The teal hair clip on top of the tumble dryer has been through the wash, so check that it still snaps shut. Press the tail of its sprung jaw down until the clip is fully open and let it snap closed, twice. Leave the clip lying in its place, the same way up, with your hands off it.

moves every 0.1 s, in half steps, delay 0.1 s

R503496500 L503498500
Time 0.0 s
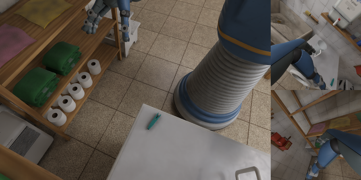C559 R470614385472560425410510542154t526483696i537667699m507668700r478668694e546481384 L604603293413550502482465592153t526517696i537333699m507332700r478331694e722479307

Ri499500500m500497500
Ri496500500m500469498r500484502
Ri493500499m501431477r500434490 L504496502
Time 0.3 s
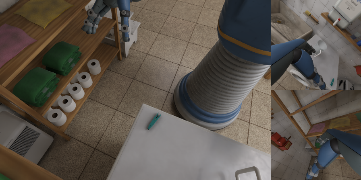C559 R470614385472560425410510542154t526483696i537667699m507668700r478668694e546481384 L604603293414550502482465592153t526517696i537333699m507332700r478331694e722479307

Ri492500499m503415440r502407454
Ri494501499m503440433r504422417
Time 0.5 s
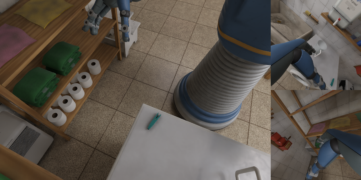C559 R470614385472560425410510542140t526483696i533666698m507630694r478641695e546481384 L604603293414550502482465592153t526517696i537333699m507332700r478331694e722479307

Rm503475454r504466428
Ri499500500m501494482
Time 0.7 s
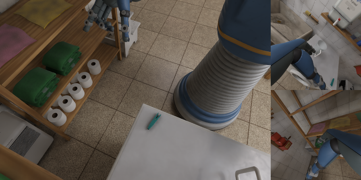C559 R469614385472560425410510542116t526483696i529667698m509582656r479582664e546481384 L604603293414550502482465592153t526517696i537333699m507332700r478331694e722478307

Rm500498490r500500489 L501498502
Rt500501500i500499500m500500493
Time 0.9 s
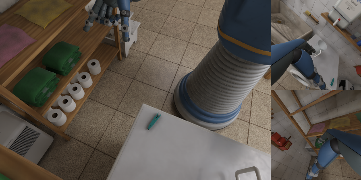C559 R470614385472560425410510542110t527482696i527668697m511570627r482565609e547481384 L604603293414550502482465592153t526517696i537333699m507332700r478331694e722478307

R506498495t500509502i499491503r500500499
R513502480503502500500t500514502i499486502
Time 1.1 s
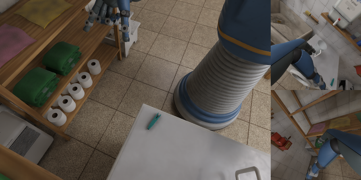C559 R469614385472560425410510542110t527482696i527667698m510570621r482564607e546481384 L604603293414550502482465592153t526517696i537333699m507332700r478331694e722478307

R522508459506506498500t500514501i500482501
R530514437509508498500i500488500
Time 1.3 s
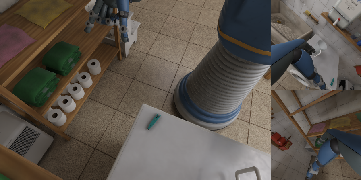C559 R470614384472560425410510542103t526487697i526662699m511570620r482564607e547481383 L604603293414550502482465592153t526517696i537333699m507332700r478331694e722478307

R538520424510510497500i500489500e604518429
R544524419510508497500t500500498i500487500e613522425
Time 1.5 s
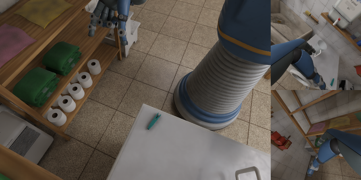C559 R471615380470562427411510545085t526498700i527647700m511570620r482565607e553481380 L604603293414550502482465592153t526517696i537333699m507332700r478331694e722478307

R548526421510508497500t500503498i500488500e617526429
R551528424510508497500t500510500i500488500
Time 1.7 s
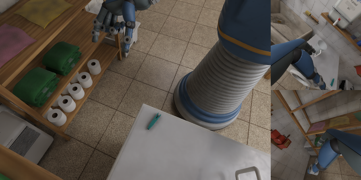C559 R474618373469564430412509547080t527499698i527640700m511570620r482565607e562482374 L604603293414550502482465592153t526517696i537333699m507332700r478331694e722478307

R552528426510508497500t500512500i500488500e604522452
R555528426510508497500t500511500i501488495e584512469
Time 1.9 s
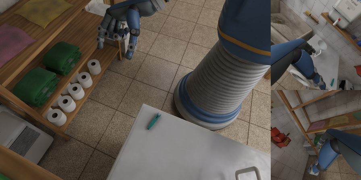C559 R477620368468566432413508549075t527501698i527634700m511570620r482565607e571484368 L604603293414550502482465592153t526517696i537333699m507332700r478331694e721478307

R557528427509506498500t500511500i502488487e564504482
R559530428508506497500t500511500i504488480e552502489
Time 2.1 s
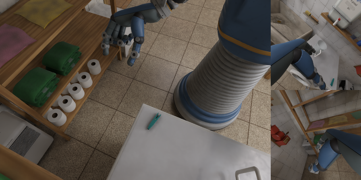C559 R482623361466568435415507552060t527511698i527623698m511570620r482565607e579486365 L604603293414550502482465592153t526517696i537333699m507332700r478331694e721478307

R560530430508504497500t500511500i503490485e543504490
R562532433508504497500t500510496i501497492e536506491
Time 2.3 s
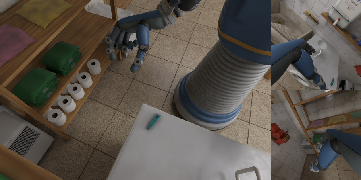C559 R486626355464570438416506554048t527518698i529614686m511570620r482565607e585486364 L604603293414550502482465592153t526517696i537333699m507332700r478331694e721478307

R563532435508504497500t501510490i500498498e530510490
R566534438508504497500t502511484i500498500e526510491
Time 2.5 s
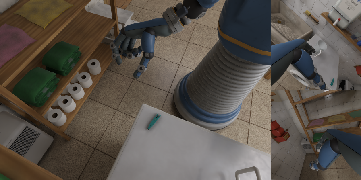C559 R490628351464571440417505556041t527523698i531610679m511570620r482565607e589486363 L604603293414550502482465592153t526517696i537333699m507332700r478331694e721478307

R566534438506504495500t502511482e518512491
R568536441506504495500t501509491i500499500e504512492
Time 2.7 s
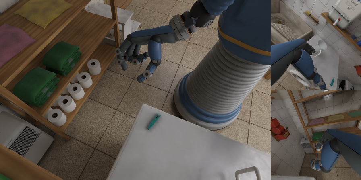C559 R495631346463573442418504557033t528531691i531610678m511570620r482565607e592487362 L604603293414550502482465592153t526517696i537333699m507332700r478331694e721478307

R568538444506504495500t500504502i501493498m500500497r500500498e488512494
R569538445506504495500t500497502i500499500m500500499r499500500e469514496
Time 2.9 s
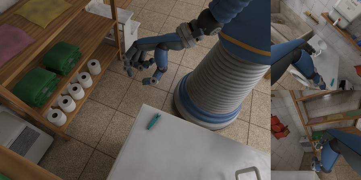C559 R502635339462575445420503559024t529539678i531608679m511570620r482565607e594487362 L604603293414550502482465592153t526517696i537333699m507332700r478331694e721478307

R569540448506504495500t500500496m500500501r500500501e448516497
R567538449505504496500t500502494r500500501e430520497
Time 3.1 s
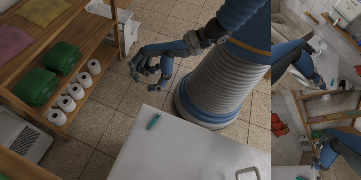C559 R507638335462576447421502561022t529539682i531605678m511570618r482565606e593488361 L605603293414550502482465592153t526517696i537333699m507332700r478331694e721478307

R568540451505504496500t500503496m500500501e416530495
R568542454505504496500t500502499e411540495
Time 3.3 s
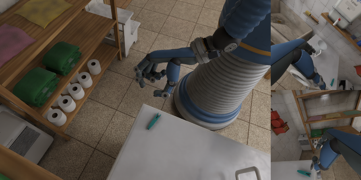C559 R511641332462577449421502562023t529539678i531607678m511570619r481565607e589489361 L605603293414550502482465592153t526517696i537333699m507332700r478331694e721478307

R563540457505504496500e427546490
R555536463505504496500t500501500e459546486
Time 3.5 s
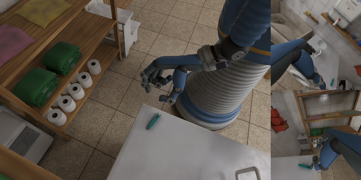C559 R519645327461579452423500564021t529541676i531607679m511570620r482565607e583492360 L605603293414550502482465592153t526517696i537333699m507332700r478331694e721478307

R546528471e484540485
R534522479500502497500e496532485
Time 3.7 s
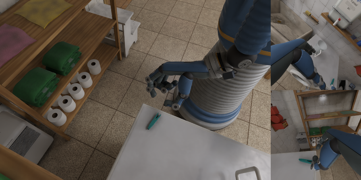C559 R522648324461580454424500565021t529542676i531607679m511570620r482565607e579495359 L604603293414550502482465592153t526517696i537333699m507332700r478331694e721478307

R525514486500500497500e497524490
hold
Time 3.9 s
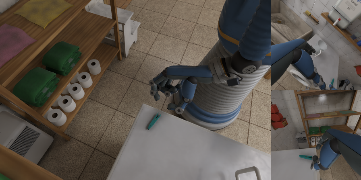C559 R526651322460580456425499566021t529542676i531607679m511570620r482565607e579498358 L604603293414550502482465592153t526517696i537333699m507332700r478331694e721478307

R504500499
hold
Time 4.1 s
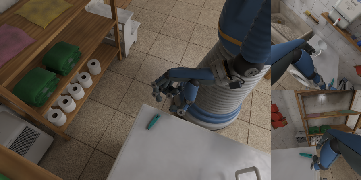C559 R528652320461581456425499566021t529542676i531607679m511570620r482565607e580499358 L605603293414550502482465592153t526517696i537333699m507332700r478331694e721478307

hold
hold
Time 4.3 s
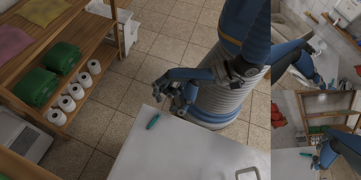C559 R528652320461581456425500566021t529542676i531607679m511570620r482565607e580499358 L605603293413550502482465592153t526517696i537333699m507332700r478331694e721478307

hold
R500494503
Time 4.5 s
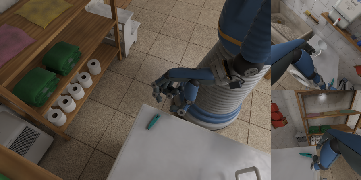C559 R528652320461581456425500566021t529542676i531607679m511570620r482565607e580498358 L605603293413550502482465592153t526517696i537333699m507332700r478331694e721478307

hold
hold
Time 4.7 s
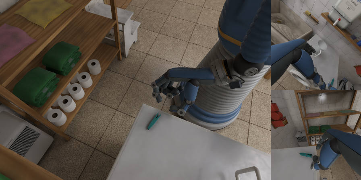C559 R528652320461581456425500566021t529542676i531607679m511570620r482565607e580498358 L605603293413550502482465592153t526517696i537333699m507332700r478331694e722478307

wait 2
R498498501
R494498499
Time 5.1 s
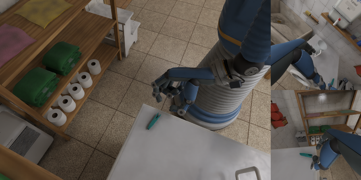C559 R528652320461581456425500566021t529542676i531607679m511570620r482565607e579498358 L605603293413550502482465592153t526517696i537333699m507332700r478331694e722478307

R492500496502500499500
R491502494503500498500
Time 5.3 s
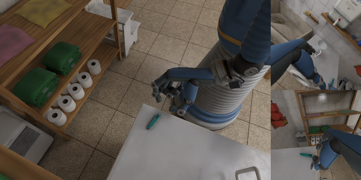C559 R528652320461581456425500566021t529542676i531607679m511570620r482565607e579498358 L605603293413550502482465592153t526517696i537333699m507332700r478331694e722478307

R491504494
R491504494503500498500
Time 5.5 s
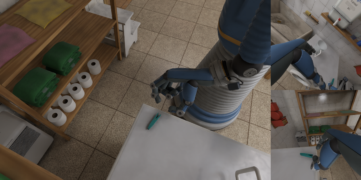C559 R527652320462582457425500566021t529542676i531607679m511570620r482565607e578498358 L605603293413550502482465592153t526517696i537333699m507332700r478331694e722478307

R491504494
R491504494502500496500
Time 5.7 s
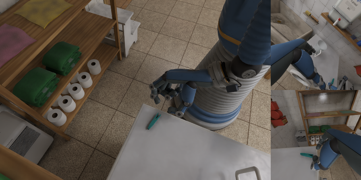C559 R526653319462582457425500566021t529542676i531607679m511570620r482565607e577499358 L605603293414550502482465592153t526517696i537333699m507332700r478331694e721478307

R491504494
R492504493
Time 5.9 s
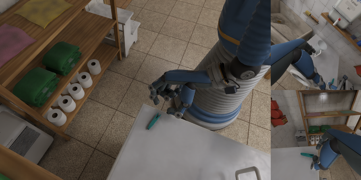C559 R525654318463583458425500566021t529542676i531607679m511570620r482565607e576499358 L605603293414550502482465592153t526517696i537333699m507332700r478331694e721478307

R492504493503502498500
R494506495
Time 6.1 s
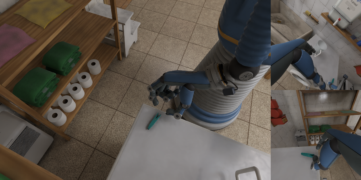C559 R525654318464583458425500566021t529542676i531607679m511570620r482565607e575500358 L605603293414550502482465592153t526517696i537333699m507332700r478331694e722478307

R494506495503500498500
R494506495
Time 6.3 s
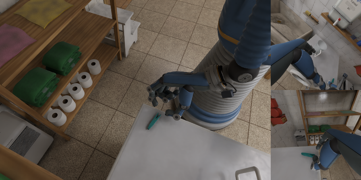C559 R524655317464584460425500566021t529542676i531607679m511570620r482565607e574500358 L605603293414550502482465592153t526517696i537333699m507332700r478331694e722478307

R494506495500500497500
R494506495502500496500
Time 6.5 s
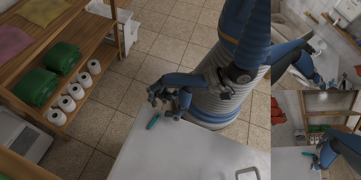C559 R524656316464585460425500566021t529542676i531607679m511570620r482565607e573501358 L605603293414550502482465592153t526517696i537333699m507332700r478331694e721478307

R494508495
R494508495502500499500
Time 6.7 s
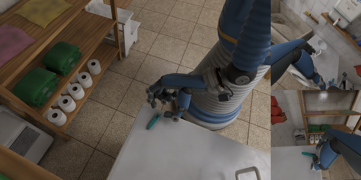C559 R523656316465585461425500566021t529542676i531607679m511570620r482565607e572502358 L605603293414550502482465592153t526517696i537333699m507332700r478331694e721478307

R495508496
R496508498
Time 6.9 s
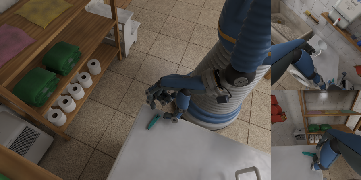C559 R522658315466586461425500566021t529542676i531607679m511570620r482565607e571502358 L605603293414550502482465592153t526517696i537333699m507332700r478331694e722478307

R496510498
R498510497
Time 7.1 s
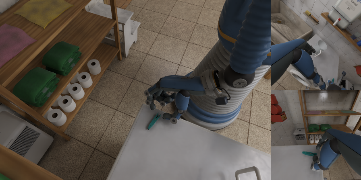C559 R522658315466586461425500566021t529542676i531607679m511570620r482565607e571503358 L605603293414550502482465592153t526517696i537333699m507332700r478331694e721478307

R498510497
R499510498
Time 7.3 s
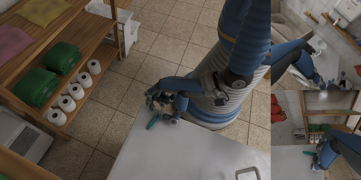C559 R522659315466586461425500566021t529542676i531607679m511570620r482565607e571505358 L605603293414550502482465592153t526517696i537333699m507332700r478331694e721478307

R498510501
R500510503
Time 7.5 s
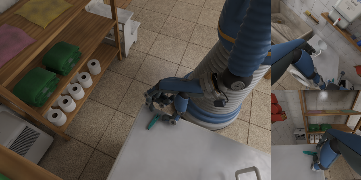C559 R522661314465586461425500566021t529542676i531607679m511570620r482565607e571506357 L605603293414550502482465592153t526517696i537333699m507332700r478331694e721478307

R501510502
R501510502
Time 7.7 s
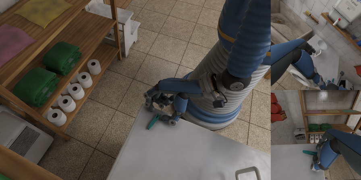C559 R521661314465585461425500566021t529542676i531607679m511570620r482565607e571507357 L605603293414550502482465592153t526517696i537333699m507332700r478331694e721478307

R501496502
hold
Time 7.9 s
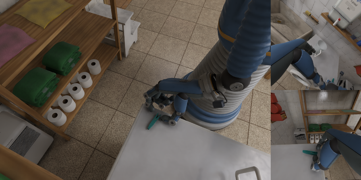C559 R521662314465585461425500566020t530542676i531607678m511570620r482565607e571507357 L605603293413550502482465592153t526517696i537333699m507332700r478331694e721478307

Ri500501500
hold
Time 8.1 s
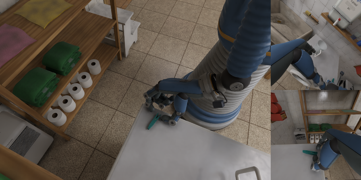C559 R521662314465585461425500566020t530542676i531607678m511570620r482565607e571507357 L605603293413550502482465592153t526517696i537333699m507332700r478331694e721478307

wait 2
R504496499t500504500i500497500
R506494498t500506500i500495500
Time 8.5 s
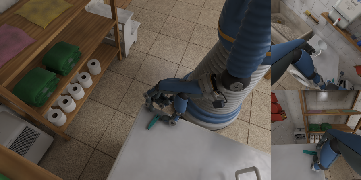C559 R521662314466586461425500566021t530542676i531608678m511570620r482565607e571507357 L605603293414550502482465592153t526517696i537333699m507332700r478331694e722478307

Rt500505500
Ri501495500
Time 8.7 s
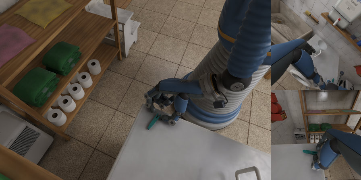C559 R522662314466586461425500566015t530547676i531604678m511570620r482565607e571507357 L604603293414550502482465592153t526517696i537333699m507332700r478331694e722478307

Rt500501500
Rt500501500
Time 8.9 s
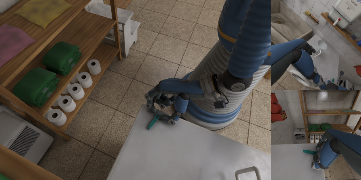C559 R522661314466586461425500566012t530548676i532602678m511570620r482565607e571507357 L605603293413550502482465592153t526517696i537333699m507332700r478331694e722478307

Rt500499499
Rt500504498i500494498m500500496r500500496
Rt500504500i500495500m500501500r500500499
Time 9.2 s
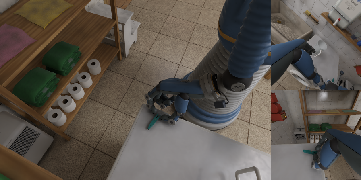C559 R522661314466585461425500566011t530548676i532600678m511570620r482565607e571507357 L604603293414550502482465592153t526517696i537333699m507332700r478331694e722478307

Rm500500501r500500501
Rt500503501i500497501
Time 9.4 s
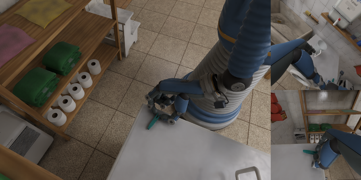C559 R522661314466585461425500566006t530552675i532596678m511570618r482565605e571507357 L605603293414550502482465592153t526517696i537333699m507332700r478331694e722478307

R502498503502498499500t500503500i501496500
Rt500503500i501495500
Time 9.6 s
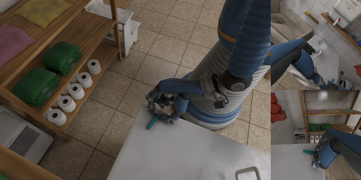C559 R522661314466585461425500566004t530552676i532596678m511570619r482565606e571507357 L605603293414550502482465592153t526517696i537333699m507332700r478331694e722478307

Rt500504500i501495500
Rt500499500i499500500
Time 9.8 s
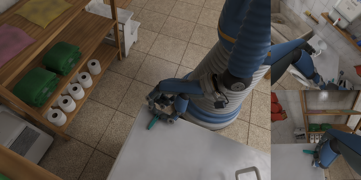C559 R522662314466586462425500566001t530554676i533592679m511570619r482565607e571506357 L605603293414550502482465592153t526517696i537333699m507332700r478331694e722478307

R501498502501500502500t501507497i501493496m500500498r500500497
Rt502515493i503486492m500499495r500500495
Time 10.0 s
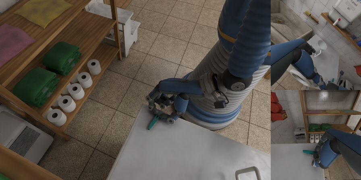C559 R522661314466586462425500566000t530555676i533592679m511570619r482565607e571506357 L605603293413550502482465592153t526517696i537333699m507332700r478331694e722478307

Rt502521491i504480489m500499495r500500495
Rt502518492i503483491m500500495r500500495
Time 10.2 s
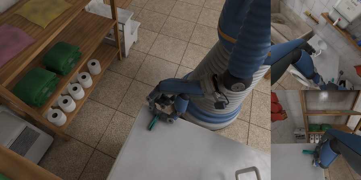C559 R522662314466586462425499566000t530559674i534588676m511569616r482565603e571507357 L605603293414550502482465592153t526517696i537333699m507332700r478331694e722478307

Rt502517493i503483492m500500495r500500495
R500496503t501514495i502486494m500500495r500501495
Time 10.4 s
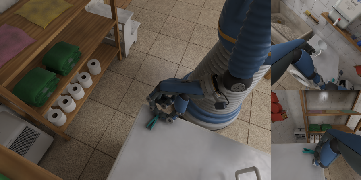C559 R522662314466586462425499566000t531560674i534587676m511569614r482565601e571507357 L605603293414550502482465592153t526517696i537333699m507332700r478331694e722478307

Rt500510496i501490495m500500495r500501496
Rt500506497i500494497
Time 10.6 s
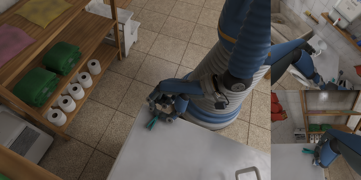C559 R522662314466586462425499566000t531561675i535586677m511569610r482565597e571507357 L605603293414550502482465592153t526517696i537333699m507332700r478331694e722478307

Rt501502499i502498499m500500501r500499501
Rt501499500i501500500m500500503r500499503
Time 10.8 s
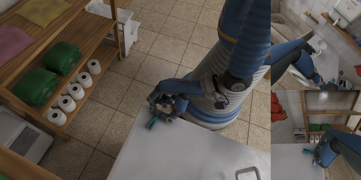C559 R522662314466586462425499566000t530560675i534587677m511569608r482566595e571507357 L605603293414550502482465592153t526517696i537333699m507332700r478331694e722478307

Rt501499499i501501499m500500503
R501498502t501498499i501501498r500500501
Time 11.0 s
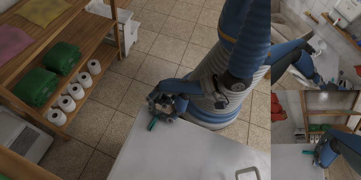C559 R522661314466586462425499566000t530557676i535590679m511569610r482565597e571507357 L605603293413550502482465592153t526517696i537333699m507332700r478331694e722478307

Rt501498499i501502498
Rt501492501i499509499m500500504r500500504
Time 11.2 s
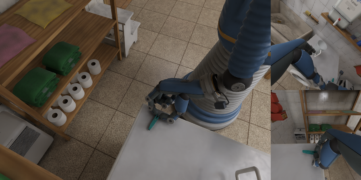C559 R522662314466586462425499566000t530555675i535591678m511569611r482565598e571507357 L605603293413550502482465592153t526517696i537333699m507332700r478331694e722478307

Rt500491502i497511501m500500506r500500506
Rt499494501i496508501m500501507r500500506
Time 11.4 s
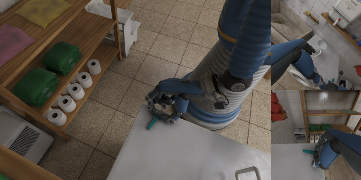C559 R522662314466586462425499566006t531551675i535597677m511569613r482565600e571507357 L605603293414550502482465592153t526517696i537333699m507332700r478331694e722478307

Rt499500500i498502501r500500504
Rm500501503r500500503
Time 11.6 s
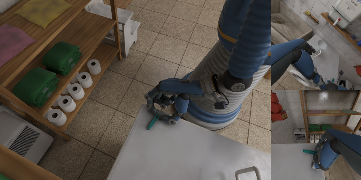C559 R522662314466586462425499566012t530547676i532602678m511570618r482565604e571507357 L605603293414550502482465592153t526517696i537333699m507332700r478331694e722478307

Rt500502500i500499500
Ri500499500
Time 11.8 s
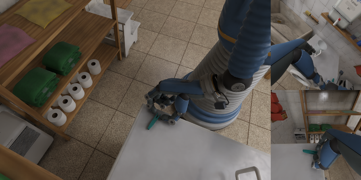C559 R522662314466586462425499566011t530549676i532601678m511570619r482565606e571507357 L605603293413550502482465592153t526517696i537333699m507332700r478331694e722478307

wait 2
Rt500504500i500495500
hold
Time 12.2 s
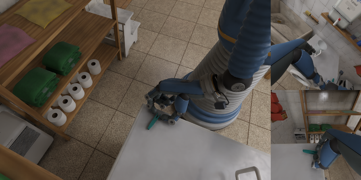C559 R522662314466586462425499566010t530549676i532601678m511570619r482565606e571507357 L605603293414550502482465592153t526517696i537333699m507332700r478331694e722478307

Rt500504500i501495500
R501496502497500500500t500503500i501495500
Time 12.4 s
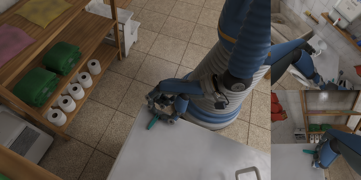C559 R522662314466586462425499566005t530553676i532597678m511570619r482565606e571507357 L605603293414550502482465592153t526517696i537333699m507332700r478331694e722478307

Ri501495500
R500496503499502498500t500503500i500495500
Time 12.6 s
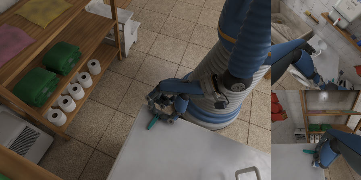C559 R522662314466586462425499566003t530554676i533595679m511570619r482565606e571507357 L605603293414550502482465592153t526517696i537333699m507332700r478331694e722478307

Rt500499500i499500500
Rt501507496i501493496m500500498r500500498
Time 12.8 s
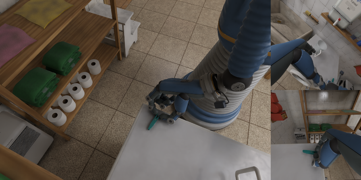C559 R522661314466586462425500566001t530555677i533592679m511570619r482565606e571506357 L605603293413550502482465592153t526517696i537333699m507332700r478331694e722478307

R501498502t502515493i503486492m500499495r500500495
Rt502521490i504480489m500499495
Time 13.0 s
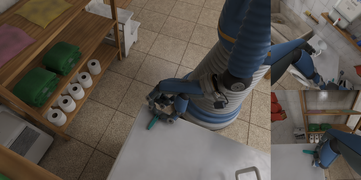C559 R522661314466586462425500566000t530556675i533591678m511570618r482565605e570506357 L605603293414550502482465592153t526517696i537333699m507332700r478331694e722478307

Rt502518492i503483491m500500495r500500495
Rt501517493i503484492m500500495r500500495
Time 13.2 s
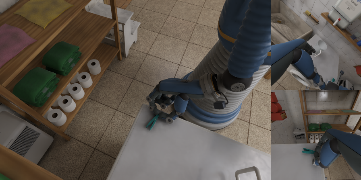C559 R522662314466586462425500566000t531560674i534587676m511570614r482565602e570506357 L605603293414550502482465592153t526517696i537333699m507332700r478331694e722478307

Rt501514495i503487494m500500495
Rt501510496i502490496m500500495r500501496
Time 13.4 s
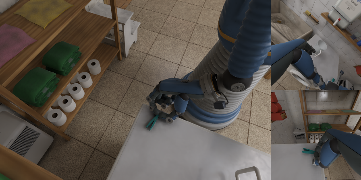C559 R522662314466586462425500566000t531561674i534587676m511570611r482565598e570507357 L605603293413550502482465592153t526517696i537333699m507332700r478331694e722478307

Rt500505498i501495498m500500499r500500499
Rt500500499i499500499m500500503r500500502
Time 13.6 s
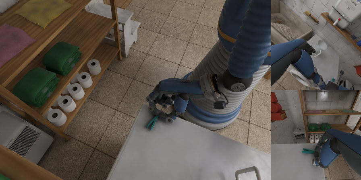C559 R522662314466586462425500566000t531561675i534587677m511570608r482565596e570507357 L605603293414550502482465592153t526517696i537333699m507332700r478331694e722478307

Rt500498499i499501499
Rt501498499i500501499
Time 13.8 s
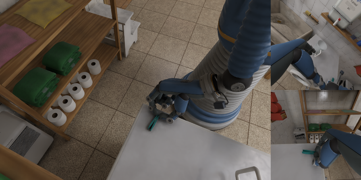C559 R522662314466586462425500566000t530558675i533590678m511570611r482565598e570507357 L605603293414550502482465592153t526517696i537333699m507332700r478331694e722478307

Rt501499499i500501498
Rt500494501i499507499m500500502r500500502
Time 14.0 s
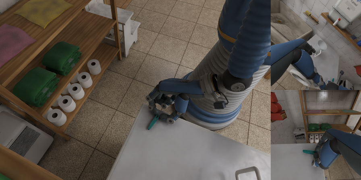C559 R522662314466586462425500566000t530555675i533591678m511570612r482565599e570507357 L605603293414550502482465592153t526517696i537333699m507332700r478331694e722478307

Rt500487499i497519500m500500504r500499505
Rt499481501i497521501r500499506
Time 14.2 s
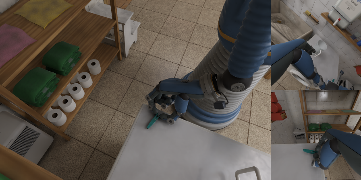C559 R522662314466586462425500566005t530552675i532596677m511570613r482565600e570507357 L605603293414550502482465592153t526517696i537333699m507332700r478331694e722478307

R502492503t499489500i498512501m500500504r500500505
R504482505t500496502i500502501m500500504
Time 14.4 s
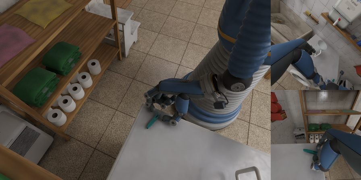C559 R522662314466586462425500566025t530540675i530611678m511570615r482564604e570507357 L605603293414550502482465592153t526517696i537333699m507332700r478331694e722478307

R506470508498500501500t500501500
R510456513r500500501
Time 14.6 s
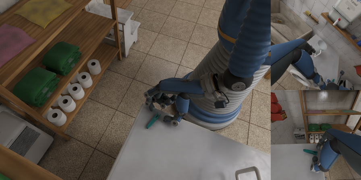C559 R522661314466586462425500566027t529538676i530612678m511570618r482565606e571506357 L604603293414550502482465592153t526517696i537333699m507332700r478331694e722478307

R514442519495500504500
R521430524492500506500
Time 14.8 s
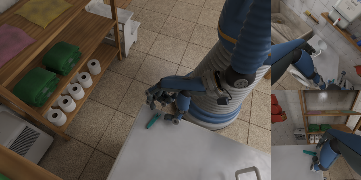C559 R523657315466585461425500566025t530539676i531611678m511570619r482565606e571503358 L604603293413550502482465592153t526517696i537333699m507332700r478331694e722478307

R530422537492498509500
R539412548490498510500
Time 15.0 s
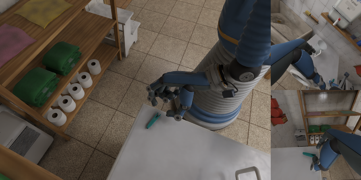C559 R524653316465584460425500566025t530539676i531611678m511570619r482565606e573498360 L604603293413550502483465592153t526517696i537333699m507332700r478331694e722478307

R548408557490498510500m499500501
R553408563488498511500
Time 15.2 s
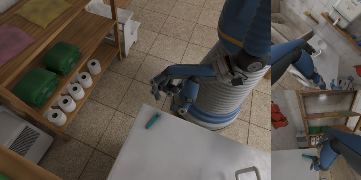C559 R528644320463582456424501565025t530539676i531611678m511570619r482565606e576492362 L604603293413550502483465592153t526517696i537333699m507332700r478331694e722478307

R551418564490500510500
R545434556493500508500e515458526
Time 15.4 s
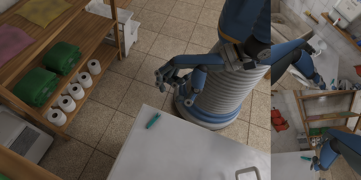C559 R532636325461579453424501565025t530539676i531611678m510570620r482565606e581486365 L605603293413550502483465592153t526517696i537333699m507332700r478331694e722478307

R530454540496500505500e487478520
R517476522e474494509
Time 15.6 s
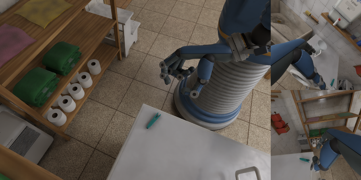C559 R536631330459577451424500564025t530539676i531611678m510570620r482565606e585481367 L605603293413550502483465592153t526517696i537333699m507332700r478331694e722478307

hold
hold
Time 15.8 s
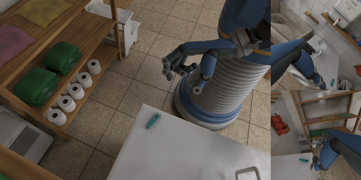C559 R537629331459576451423500564025t530539676i531611678m510570620r482565606e583479369 L605603293413550502482465592153t526517696i537333699m507332700r478331694e722478307

hold
hold
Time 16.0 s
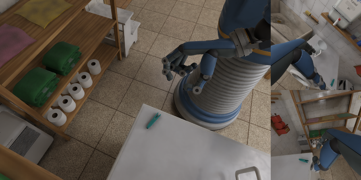C559 R537629331458577451424500564025t530539676i531611678m510570620r482565606e582479369 L604603293414550502482465592153t526517696i537333699m507332700r478331694e721478307

hold
hold
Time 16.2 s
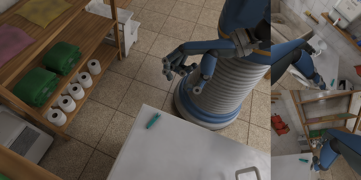C559 R537629331458577451424500564025t530539676i531611678m510570620r482565606e582479369 L605603293413550502482465592153t526517696i537333699m507332700r478331694e721478307

hold
hold
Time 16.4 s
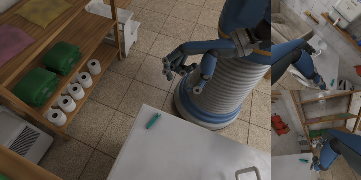C559 R537629331458577451424500565025t530539676i531611678m510570620r482565606e582479369 L605603293413550502482465592153t526517696i537333699m507332700r478331694e721478307

hold
hold
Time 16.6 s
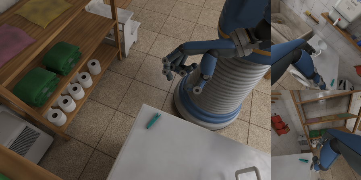C559 R537629331458577451424500565025t530539676i531611678m510570620r482565606e582479369 L605603293413550502482465592153t526517696i537333699m507332700r478331694e721478307

hold
hold
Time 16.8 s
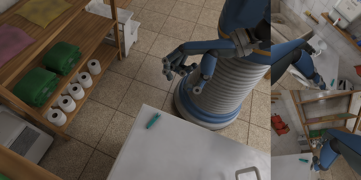C559 R537629331458577451424500565025t530539676i531611678m510570620r482565606e582479369 L605603293413550502482465592153t526517696i537333699m507332700r478331694e721478307

done
